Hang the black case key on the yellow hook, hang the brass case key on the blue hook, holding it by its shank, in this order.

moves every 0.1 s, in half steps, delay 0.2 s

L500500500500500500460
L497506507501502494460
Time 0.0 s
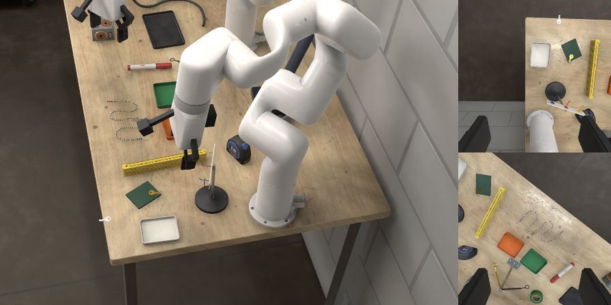C549 R449826621501599485423510563089e526772703 L499824524490599501473497596089e586786589

L490516518500506486460
L486532530502510473460
L484546538503514463460
L487562543504516453460
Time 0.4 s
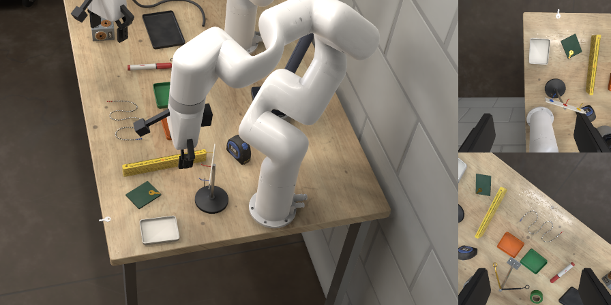C549 R449826621501599485423510563089e526772703 L498827526496600501475498597077e584785588

L489570547503518448465
L494580546504520446500
L500584545503522444500
L508588542503520444500
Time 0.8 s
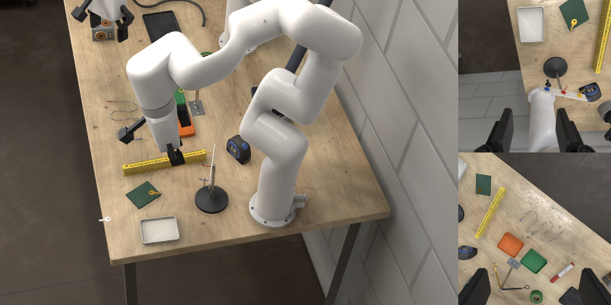C549 R449826621501599485423510563089e526772703 L495839535529596502487502599042e575777579

L513588536503518448500
L517582527504516457500
L522572519504512469500
L519552512501508483500
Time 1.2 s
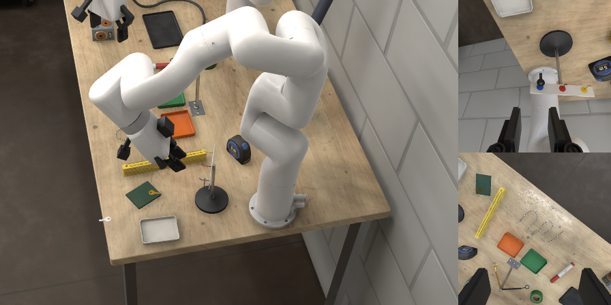C549 R449826621501599485423510563089e526772703 L497857543562578498501501600030e557771561

L518534506
L511518503
hold
hold
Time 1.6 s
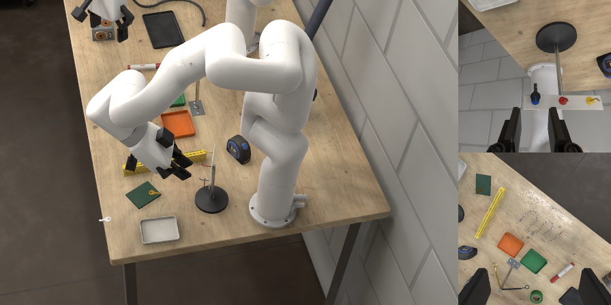C549 R449826621501599485423510563089e526772703 L501867545571570495507500600030e548771551

hold
hold
L503512501
L507526500
L514538500
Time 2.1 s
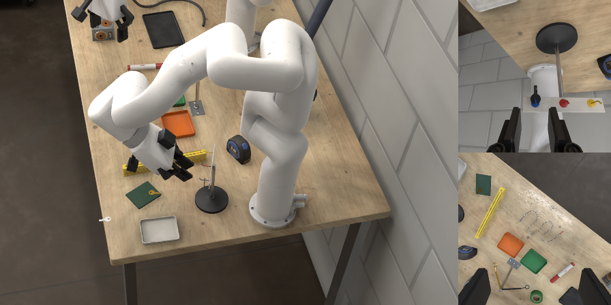C549 R449826621501599485423510563089e526772703 L501867545571571495506500600030e548771552

L517542501500502500500
L522542501
L525540499500502500500
L525530499
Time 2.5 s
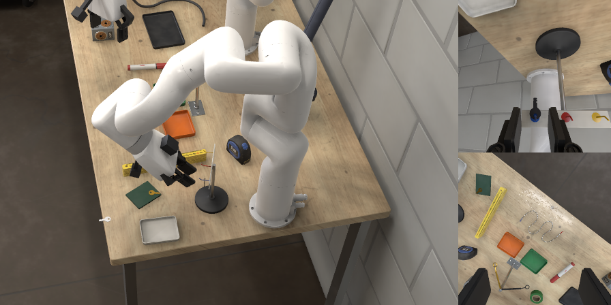C549 R449826621501599485423510563089e526772703 L504874545571570495507500600029e547771551

L523522500
L516512499499502503500
L511506498
hold
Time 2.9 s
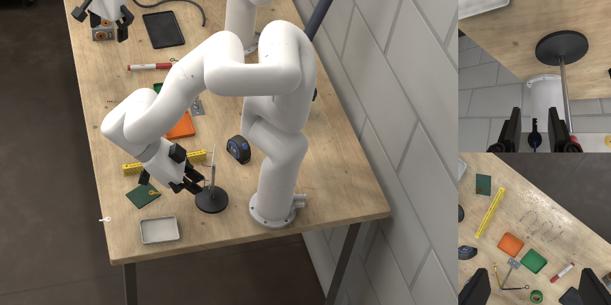C549 R449826621501599485423510563089e526772703 L509881545571570494508500600030e548771551

hold
hold
L500500500500500500471
hold
hold
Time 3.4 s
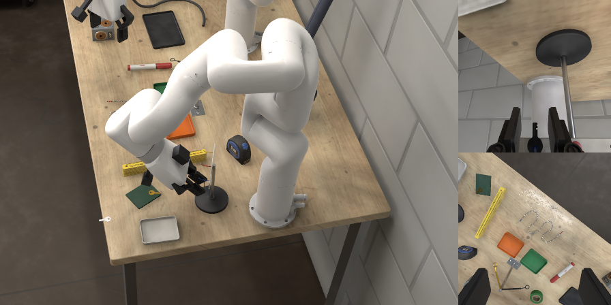C549 R449826621501599485423510563089e526772703 L510881545570571494508500600030e549771553

hold
hold
hold
hold
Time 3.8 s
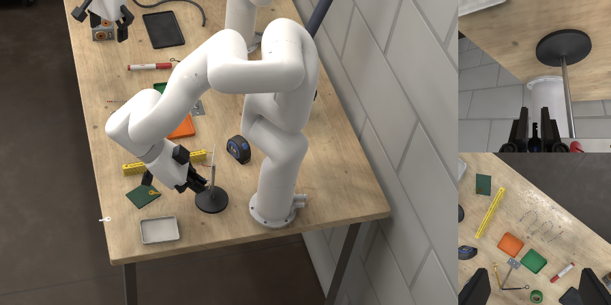C549 R449826621501599485423510563089e526772703 L510881545570571494508500600009e549771553

hold
hold
L498498501500500504500
L496496500502500511500
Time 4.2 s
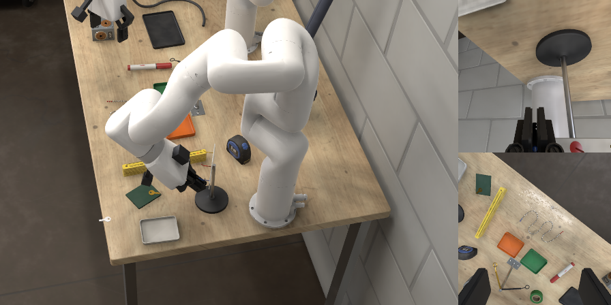C549 R449826621501599485423510563089e526772703 L510881545570571494508500600005e549771553

L494496501501500516500e538500545
L494496501502500518500e543502553
L493496500501500521500
L493496500502500522500
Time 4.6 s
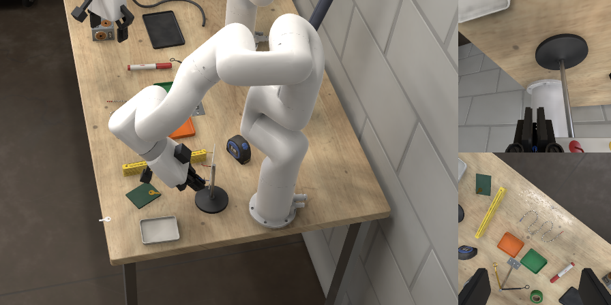C549 R449826621501599485423510563089e526772703 L509881545565576494508500600004e553771557

L491496501502500522500
L491496501503500520500
L490494499502500518500
L488492500501500516500
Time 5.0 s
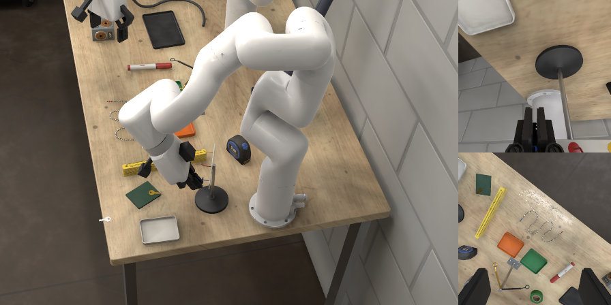C549 R449826621501599485423510563089e526772703 L507880545553585495508500600004e563772568

L487490501502500515500
L488488503502500515500
L485490507
L486492516
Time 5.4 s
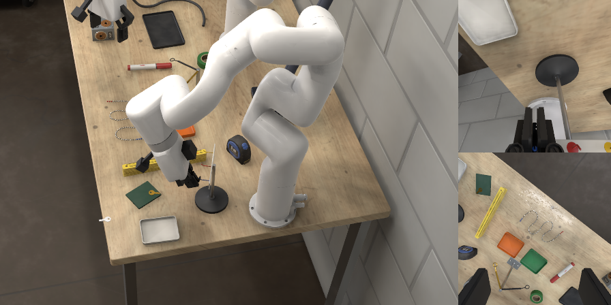C549 R449826621501599485423510563089e526772703 L505878545543590496509500600004e570774573

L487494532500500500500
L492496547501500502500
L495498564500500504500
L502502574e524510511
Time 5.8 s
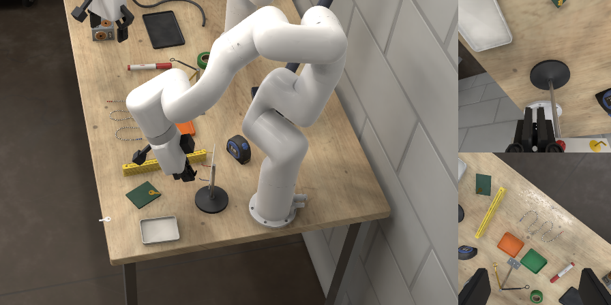C549 R449826621501599485423510563089e526772703 L503877549540592496508500600004e572775574

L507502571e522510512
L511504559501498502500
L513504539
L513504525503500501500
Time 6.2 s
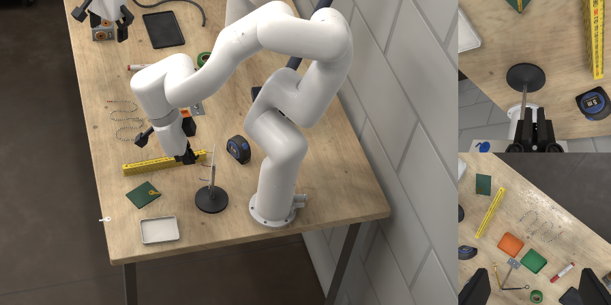C549 R449826621501599485423510563089e526772703 L503877564538592496509501600004e576776576

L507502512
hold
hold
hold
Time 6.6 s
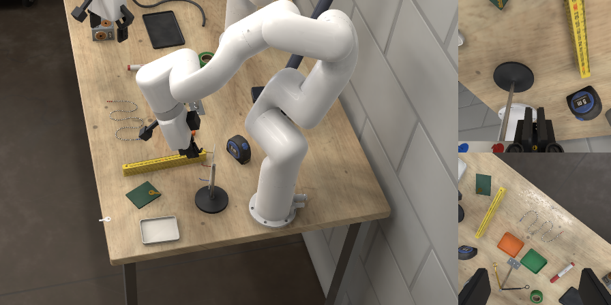C549 R449826621501599485423510563089e526772703 L505877569537593497508500600004e579778576

L502500499
L504500500
L504500500
L504502500
L506502499499500498500
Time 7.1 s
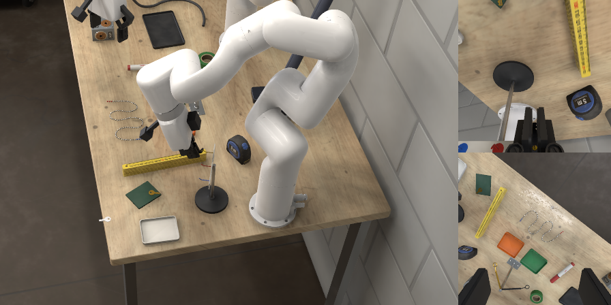C549 R449826621501599485423510563089e526772703 L505878568537593497508500600004e580778576

L507504500500500496500
L507506500499500491500
L506508499499500487500
L506508499498500485500
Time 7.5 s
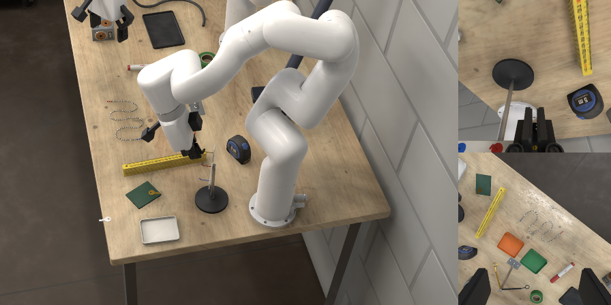C549 R449826621501599485423510563089e526772703 L507878568539592497508500600004e580778576

L509506499498500482500
L510506501497500480500
L511506498498500478500
L512504500499500475500
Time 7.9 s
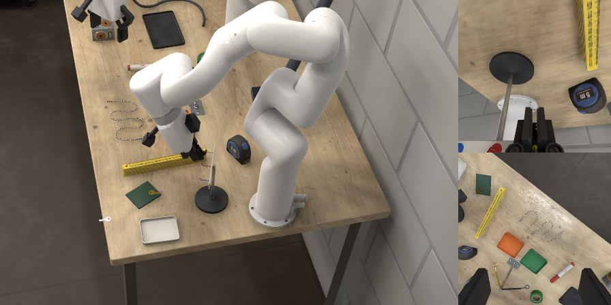C549 R449826621501599485423510563089e526772703 L508880568549587496508500600004e572775573

L511504498497500476500
L504502500498500485500
hold
L500500500
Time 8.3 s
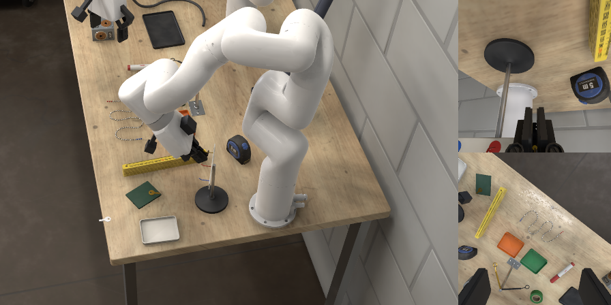C549 R449826621501599485423510563089e526772703 L510881568563578494508500600004e559771565

hold
hold
hold
L500500500500500500522
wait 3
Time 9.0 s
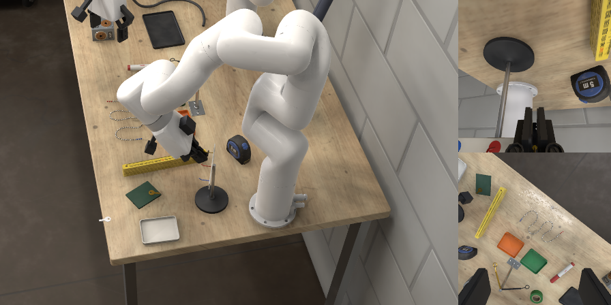C549 R449826621501599485423510563089e526772703 L510881568564577494508500600004e557771563

hold
hold
hold
hold
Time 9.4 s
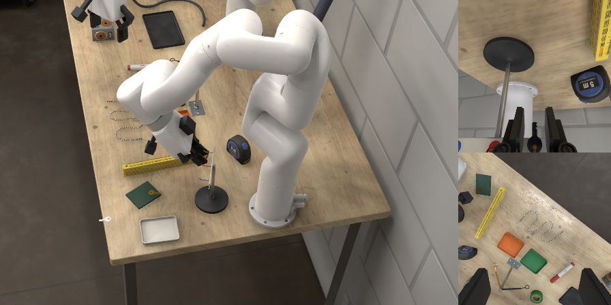C549 R449826621501599485423510563089e526772703 L510881568564577494508500600027e557771563

hold
L496500500
L491498501
L482496502
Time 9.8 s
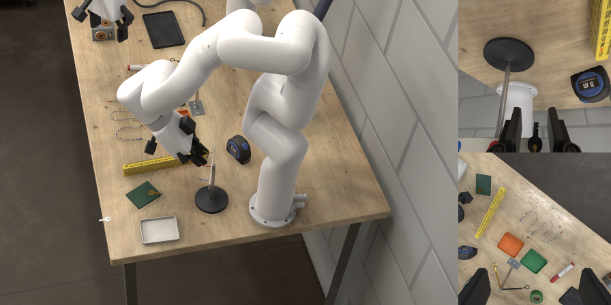C549 R449826621501599485423510563089e526772703 L510881568564577494508500600028e557771563

L475492501503504498500
L469490500512514497500
L468490499522526498500
L467492497532538499500
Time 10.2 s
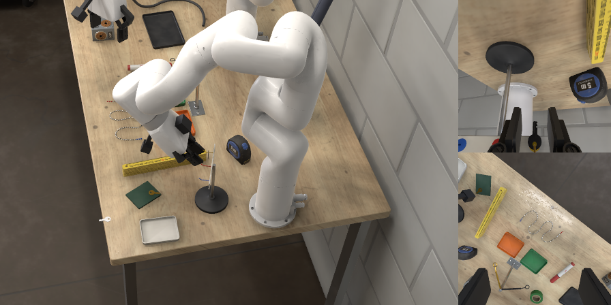C549 R449826621501599485423510563089e526772703 L507880568564577494509500600028e554771560

L466494495539546499500
L466494495541548498500
L470496493541548498500
L472498494543548497500
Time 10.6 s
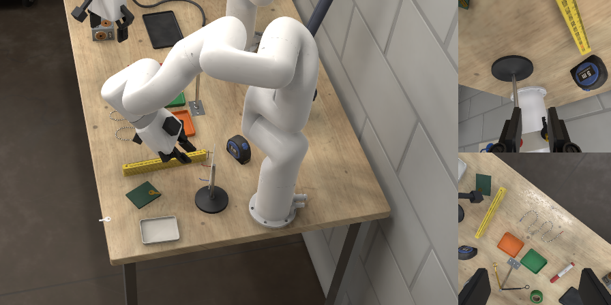C549 R449826621501599485423510563089e526772703 L500878567563577495533479592028e548771554

L474500493543550497500
L476502492540548496500
L477502493540548496500e474510467
L479502492541548498500e475510464
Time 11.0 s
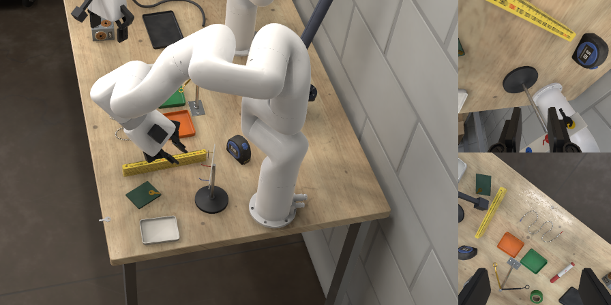C549 R449826621501599485423510563089e526772703 L495878566564577497560454565028e542772548

L479504492541548498500e477510467
L479506492543548497500e476512470
L483506492543548497500e475514468
L483506492541548498500
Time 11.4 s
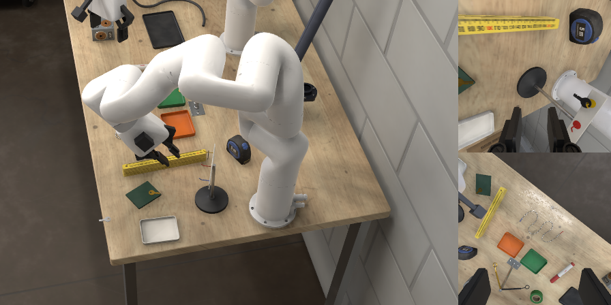C549 R449826621501599485423510563089e526772703 L490878564564577497575439526028e537774542

L483508492541548498500
L483510492541548498500
L485512491541548498500
L487512494541550498500
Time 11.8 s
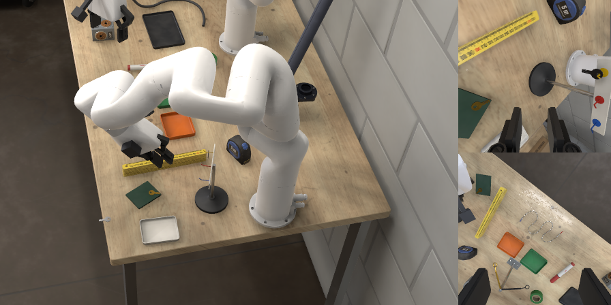C549 R449826621501599485423510563089e526772703 L486880563564576498575437480028e532777535

L486514492541550498500
L486516492540548496500
L486516492542548495500
L489518493543548497500
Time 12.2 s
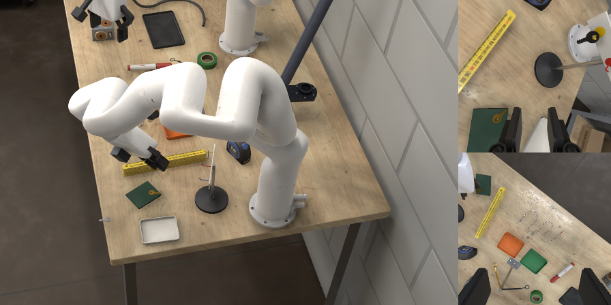C549 R449826621501599485423510563089e526772703 L483882561565576498559448439028e528781528

L489522493541548498500
L489528493541548498500
L492530495541548498500
L494530494537542498500
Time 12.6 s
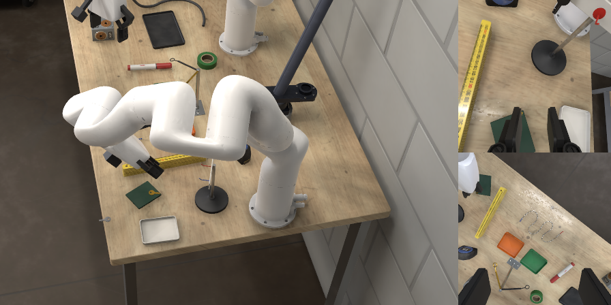C549 R449826621501599485423510563089e526772703 L481886559566575498532470410028e523787520

L495528496528534499500
L497524499519524500500
L498518501512516500500
L500510500506508499500
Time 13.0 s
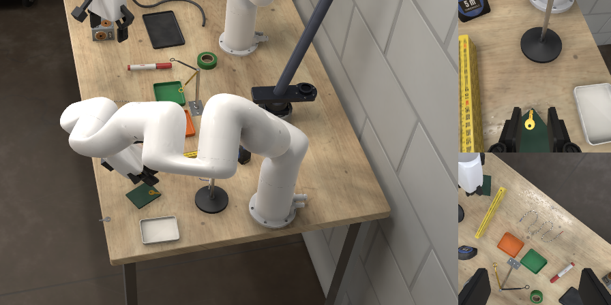C549 R449826621501599485423510563089e526772703 L479892558567575498503494400028e518794514

hold
hold
hold
hold
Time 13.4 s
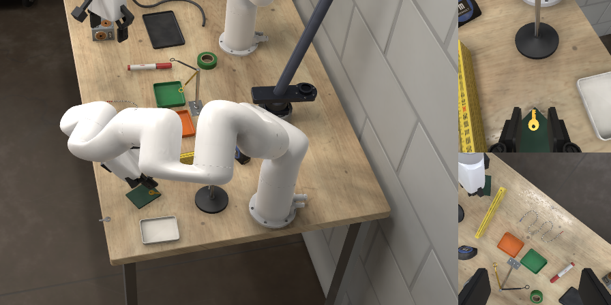C549 R449826621501599485423510563089e526772703 L479894559567574497496500400028e517796513

hold
hold
hold
hold
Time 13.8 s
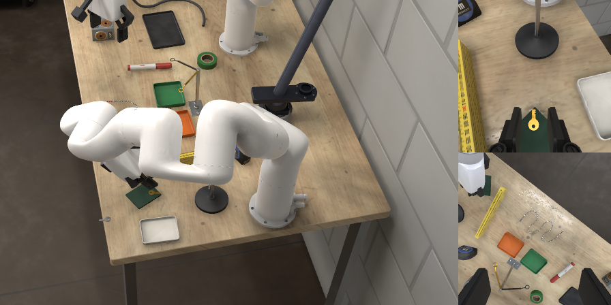C549 R449826621501599485423510563089e526772703 L479894559567574497496500400028e517796513

L504508500500500500483e500506493
L512518500
L517528501500502500500
L517532501500504500500
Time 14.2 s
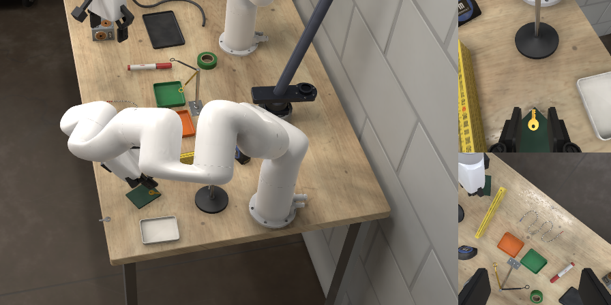C549 R449826621501599485423510563089e526772703 L479895559567574497496500400027e517797513

L514534500500504500500
L512532500
L506522501
L503516501
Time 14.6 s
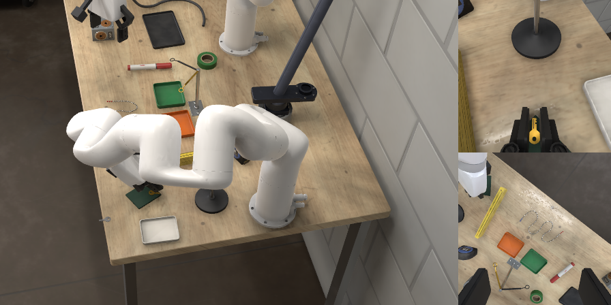C549 R449826621501599485423510563089e526772703 L483901559567574496494500400011e516799511

L499510498
L499508498
L500504500
hold
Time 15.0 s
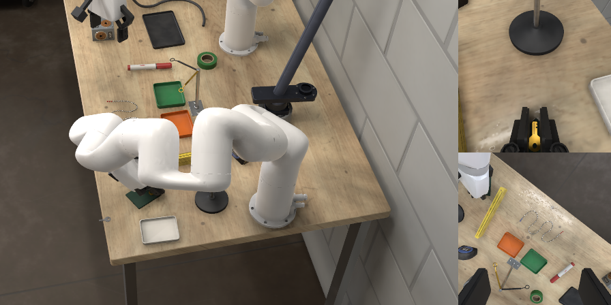C549 R449826621501599485423510563089e526772703 L483905559567574496493500400011e515800511

hold
hold
hold
L500502500500500500495
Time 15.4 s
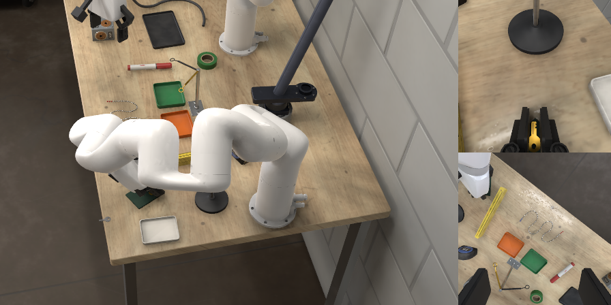C549 R449826621501599485423510563089e526772703 L483905559567574496493500400011e515800511

hold
hold
L500502500
hold
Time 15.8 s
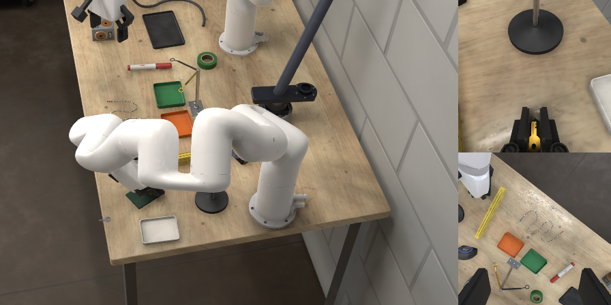C549 R449826621501599485423510563089e526772703 L483905559567574495493500400010e514800511

L500496500
L500486500
L501476502498498501500
L501468502494492501500
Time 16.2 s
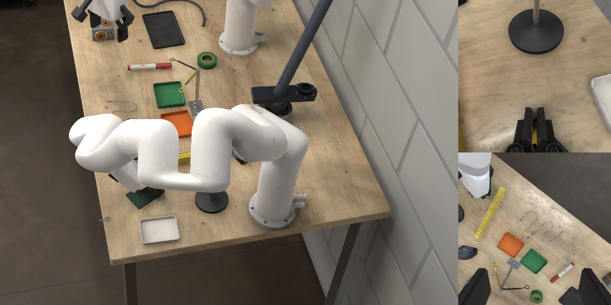C549 R449826621501599485423510563089e526772703 L483905559567574496493500400005e514800511

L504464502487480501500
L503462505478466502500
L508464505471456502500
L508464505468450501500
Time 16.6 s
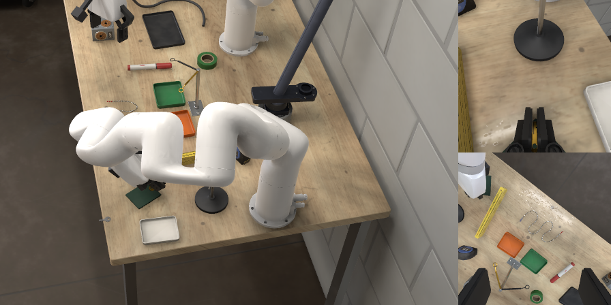C549 R449826621501599485423510563089e526772703 L484899559566575496500495400005e518796512

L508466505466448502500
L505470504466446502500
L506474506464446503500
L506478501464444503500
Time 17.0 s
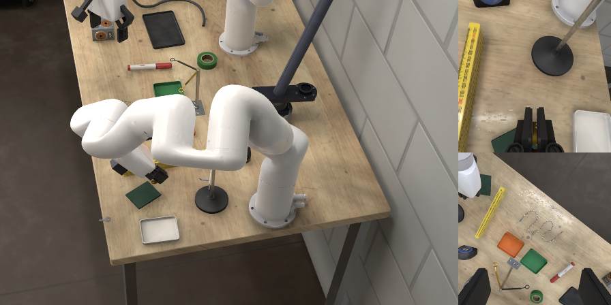C549 R449826621501599485423510563089e526772703 L485893560566575501528477407005e524788518

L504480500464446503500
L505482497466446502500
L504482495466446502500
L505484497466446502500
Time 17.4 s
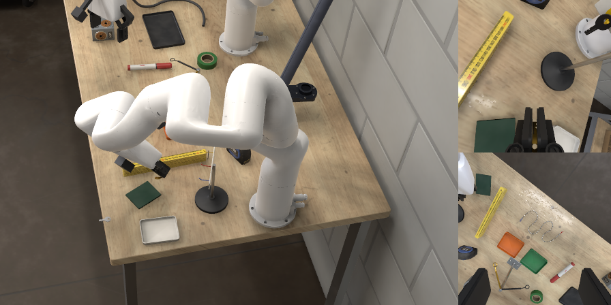C549 R449826621501599485423511563089e526772703 L486887561562578507564455437005e531780526

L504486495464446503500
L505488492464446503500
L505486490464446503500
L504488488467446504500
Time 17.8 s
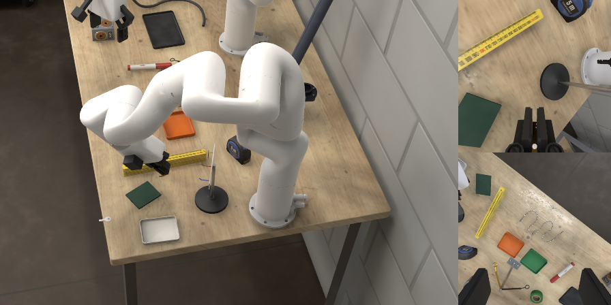C549 R449826621501599485423511563089e526772703 L487884560557582510581446479005e539774537

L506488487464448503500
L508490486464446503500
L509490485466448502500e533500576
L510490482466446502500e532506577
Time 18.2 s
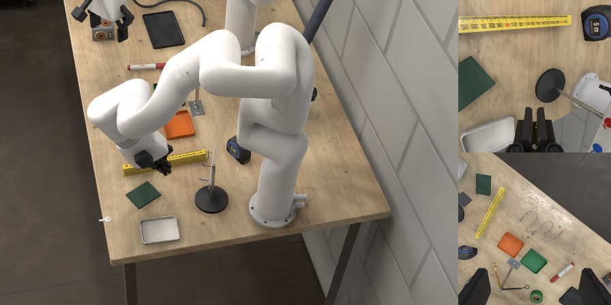C549 R449826621501599485423510563089e526772703 L488881557551585509582448524005e547771551

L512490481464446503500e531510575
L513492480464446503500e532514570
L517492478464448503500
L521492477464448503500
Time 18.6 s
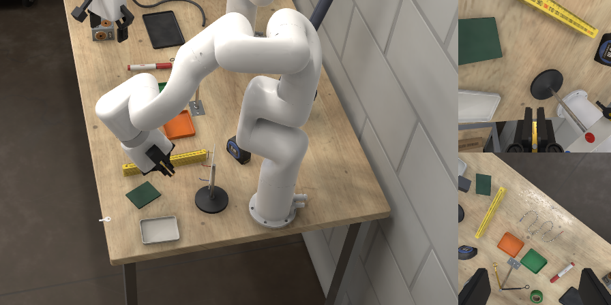C549 R449826621501599485423510563089e526772703 L490880555547588507568459560005e553772566

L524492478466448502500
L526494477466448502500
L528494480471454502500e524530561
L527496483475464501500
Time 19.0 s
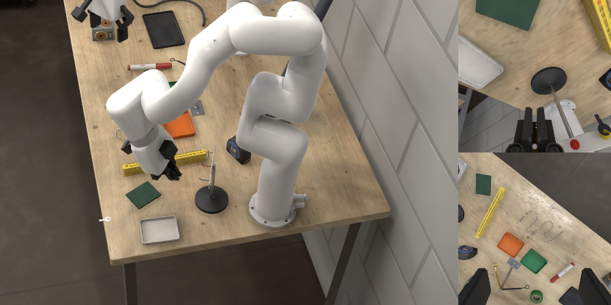C549 R449826621501599485423510563089e526772703 L494878549543590500536483592005e559776579

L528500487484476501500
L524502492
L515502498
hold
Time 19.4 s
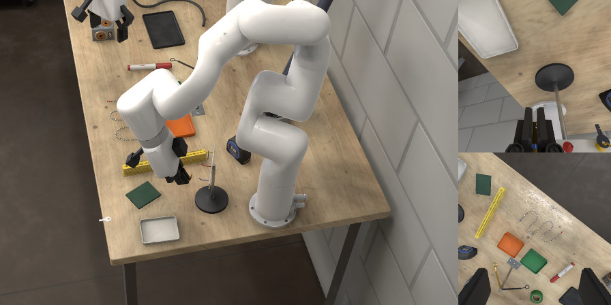C549 R449826621501599485423510563089e526772703 L500877546542591496510500600005e564781590

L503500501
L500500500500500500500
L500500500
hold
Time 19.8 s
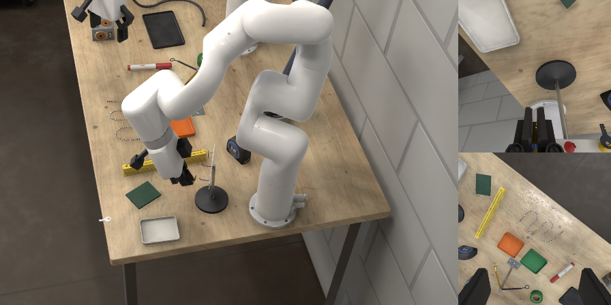C549 R449826621501599485423510563089e526772703 L502877546542591496509501600005e565782591

hold
hold
hold
hold
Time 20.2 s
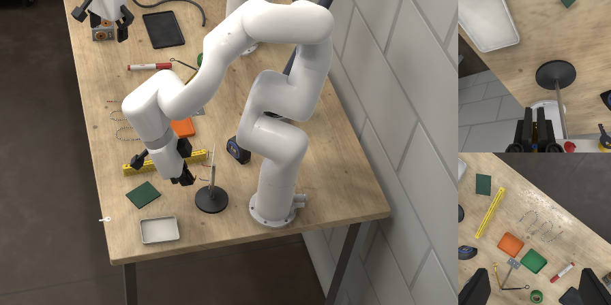C549 R449826621501599485423510563089e526772703 L502877546542591496509501600005e565782591

hold
hold
hold
hold
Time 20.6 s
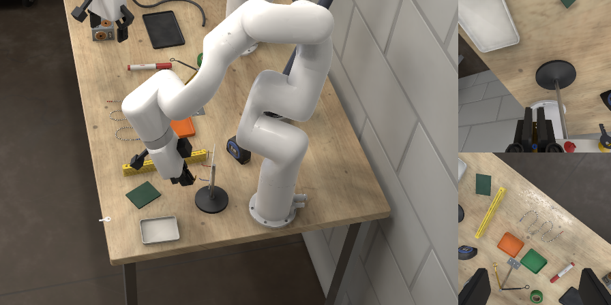C549 R449826621501599485423510563089e526772703 L502877546542591496509501600005e565782591

hold
hold
hold
hold
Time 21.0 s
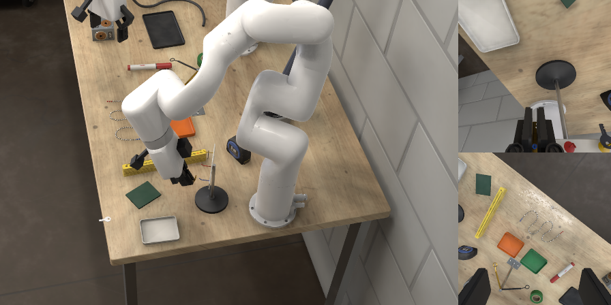C549 R449826621501599485423510563089e526772703 L502877546542591496509501600005e565782591

hold
hold
hold
hold
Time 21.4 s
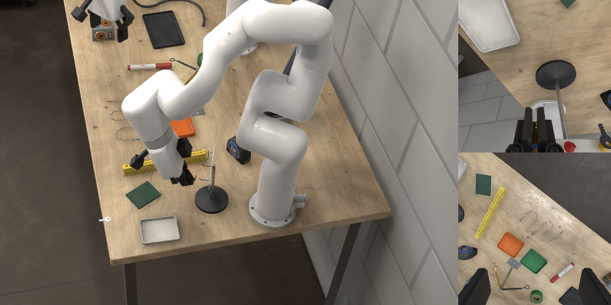C549 R449826621501599485423510563089e526772703 L502877546542591496509501600005e565782591

hold
hold
hold
hold
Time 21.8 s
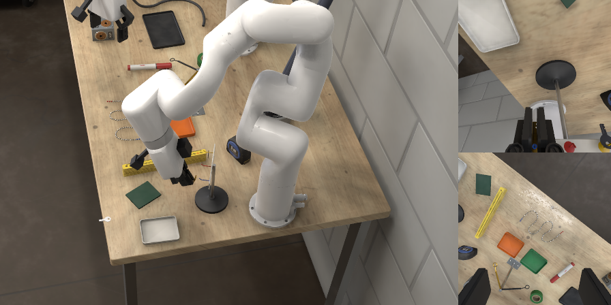C549 R449826621501599485423510563089e526772703 L502877546542591496509501600005e565782591

hold
hold
hold
hold
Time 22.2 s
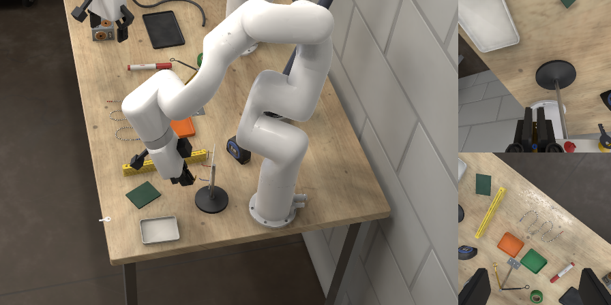C549 R449826621501599485423510563089e526772703 L502877546542591496509501600005e565782591

hold
hold
hold
hold
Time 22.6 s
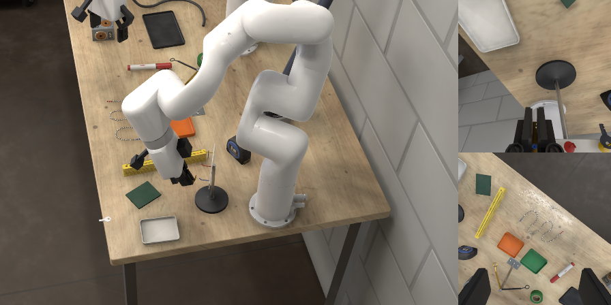C549 R449826621501599485423510563089e526772703 L502877546542591496509501600005e565782591

L502498499501500513500
L503494501503500524500
L504492500503498531500
L504494500503498531500
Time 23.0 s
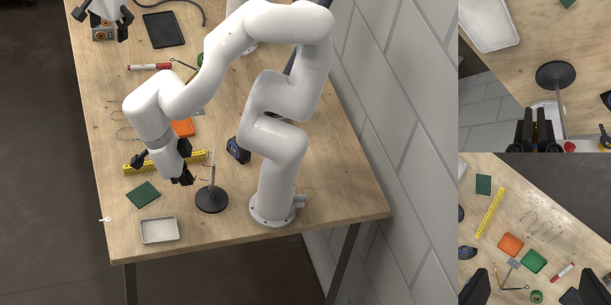C549 R449826621501599485423510563089e526772703 L502877546539592496509501600005e567783592

L502498499503500520500
L500498500
hold
hold
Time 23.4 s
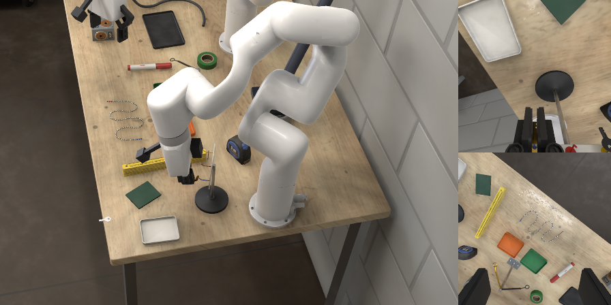C549 R449826621501599485423510563089e526772703 L502876546521598498508500600005e580790596

L500500500
hold
hold
hold
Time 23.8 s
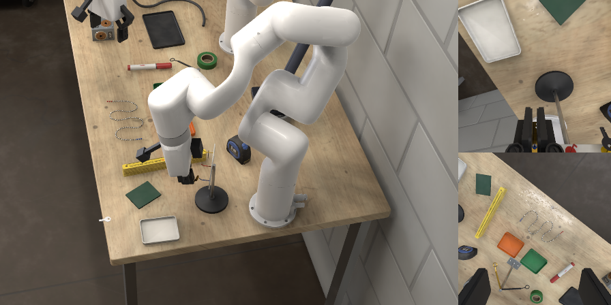C549 R449826621501599485423510563089e526772703 L502876546521598498508500600005e580790596

hold
hold
hold
hold
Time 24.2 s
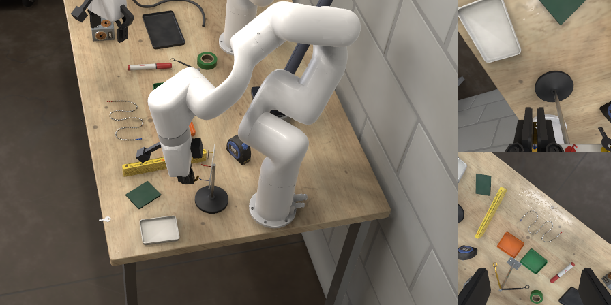C549 R449826621501599485423510563089e526772703 L503876546521598498508500600005e580790596

hold
hold
L502500499
L504502500
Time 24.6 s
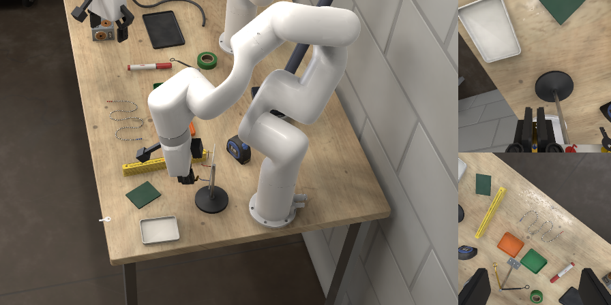C549 R449826621501599485423510563089e526772703 L503876546521598498508500600005e580790596

L507502500e506510510
L507504500
L506504499
L506504499
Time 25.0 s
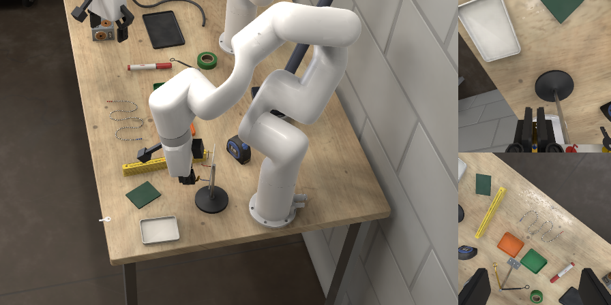C549 R449826621501599485423510563089e526772703 L503876546521598498509500600005e581790597

L506504499
L507504500
L507504500
L506504501
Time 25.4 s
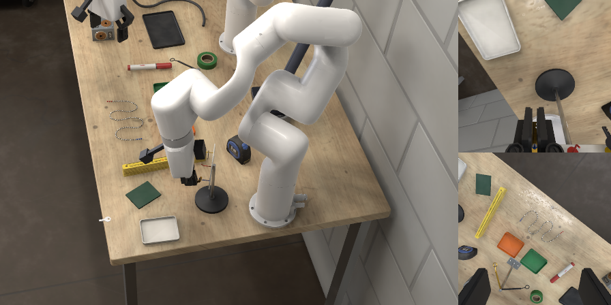C549 R449826621501599485423510563089e526772703 L505877545521598498508500600005e582791598

L509504499500500496500
L509504499498500489500
L509504499498500482500
L507504500498500478500
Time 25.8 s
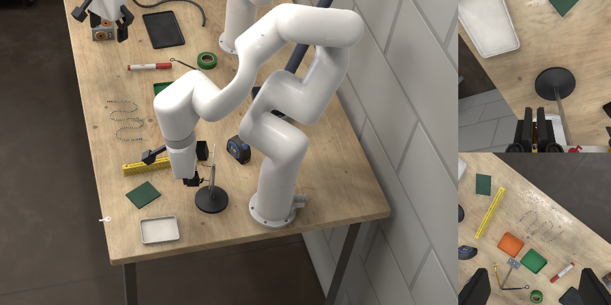C549 R449826621501599485423510563089e526772703 L506878545522598498509500600005e583792598

L504504500
hold
hold
hold
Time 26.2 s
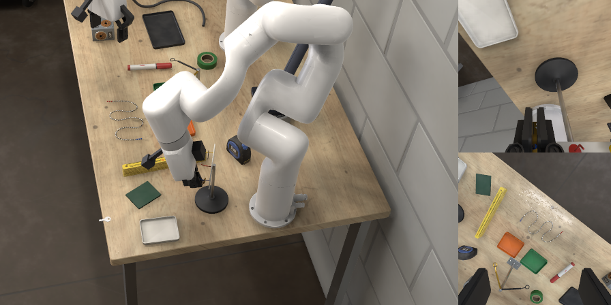C549 R449826621501599485423510563089e526772703 L508879545533594497509500600004e576788595

hold
hold
hold
L500500500500500500534
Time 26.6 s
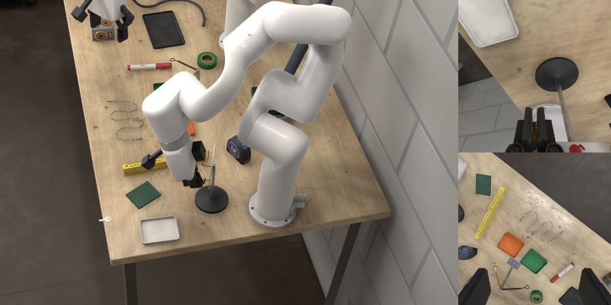C549 R449826621501599485423510563089e526772703 L508879545534594497509500600004e576788595

hold
hold
hold
hold
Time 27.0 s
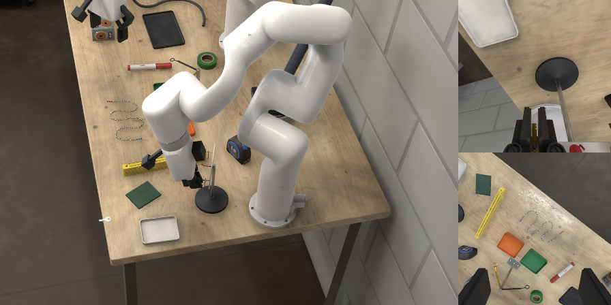C549 R449826621501599485423510563089e526772703 L508879545534594497509500600010e576788595

hold
hold
hold
L498500501
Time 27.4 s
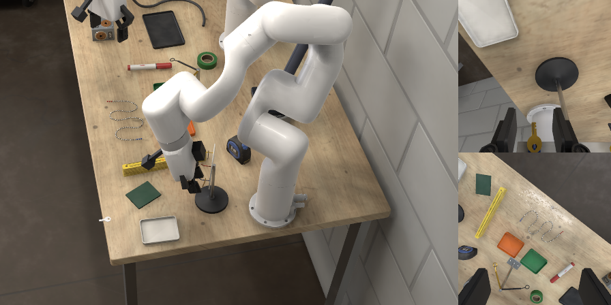C549 R449826621501599485423510563089e526772703 L508879545534594497509500600040e576788595

L494500501
L488498500
L484496501
L475492501
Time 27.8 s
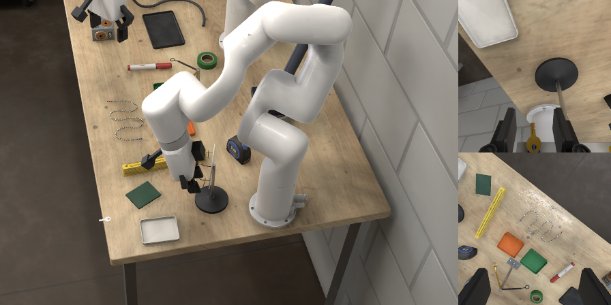C549 R449826621501599485423510563089e526772703 L507879545534594497508500600040e576787595

L464484503e470486490
L457470503e465486489
L452454506e468486487
L454444505e472486485
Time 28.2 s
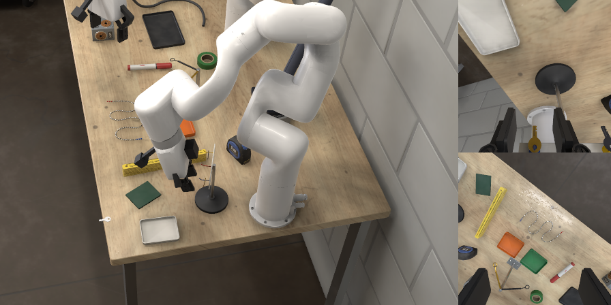C549 R449826621501599485423510563089e526772703 L502877546534594497508500600040e572785593

L460440504e477488486
L472446501e484492489
L481456500e487494491
L488470500e491496494
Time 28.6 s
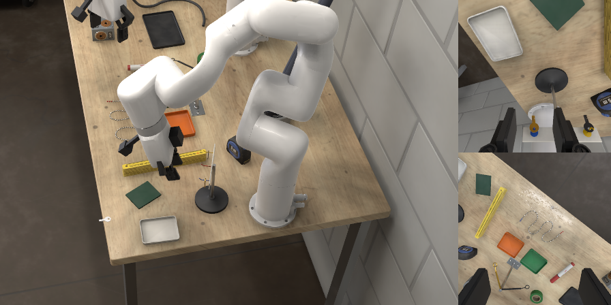C549 R449826621501599485423510563089e526772703 L493867547534594497509500600040e567782591

L494484501
hold
L500500500501500497500
hold
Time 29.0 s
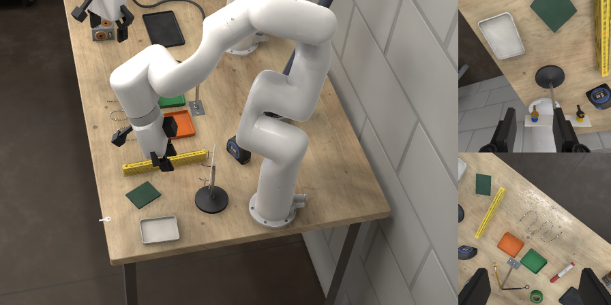C549 R449826621501599485423510563089e526772703 L490860547533594497509500600040e565782590

hold
hold
hold
hold
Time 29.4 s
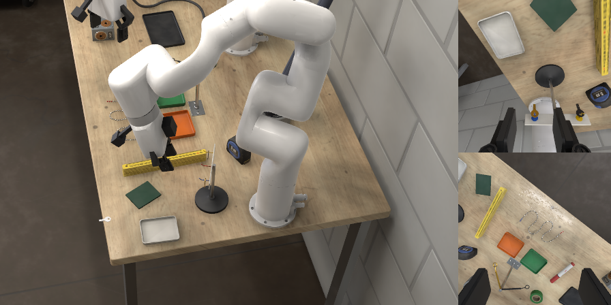C549 R449826621501599485423510563089e526772703 L490860547534594497509500600040e565781589

hold
hold
hold
hold
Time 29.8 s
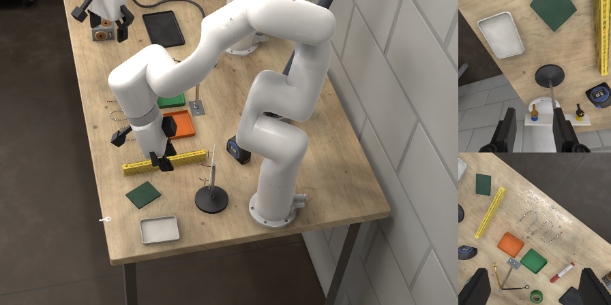C549 R449826621501599485423510563089e526772703 L490860547534594497509500600040e565781589

hold
hold
hold
hold
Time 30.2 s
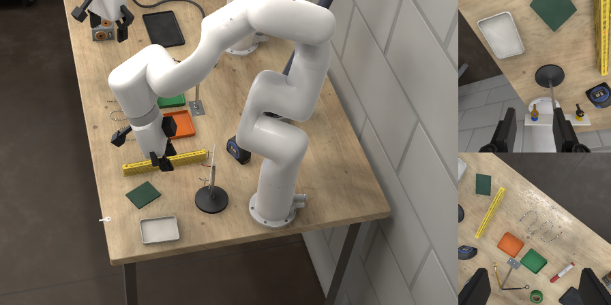C549 R449826621501599485423510563089e526772703 L490860547534594497509500600040e565781589

hold
hold
hold
hold
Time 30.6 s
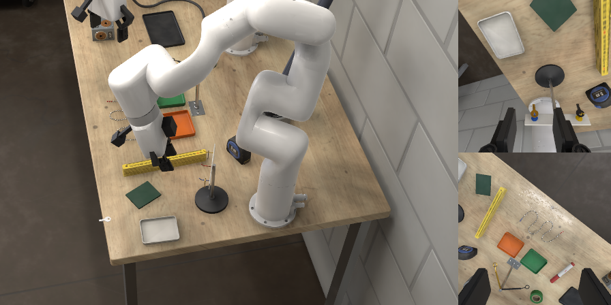C549 R449826621501599485423510563089e526772703 L490860547534594497509500600040e565781589

hold
hold
hold
hold
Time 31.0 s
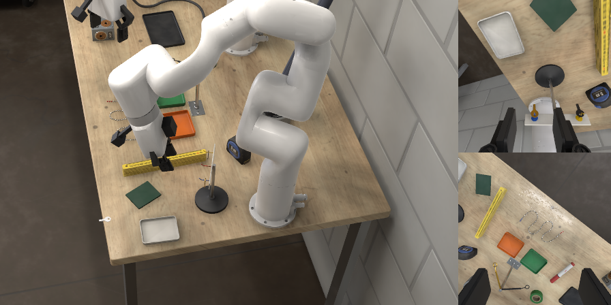C549 R449826621501599485423510563089e526772703 L490860547534594497509500600040e565781589

done
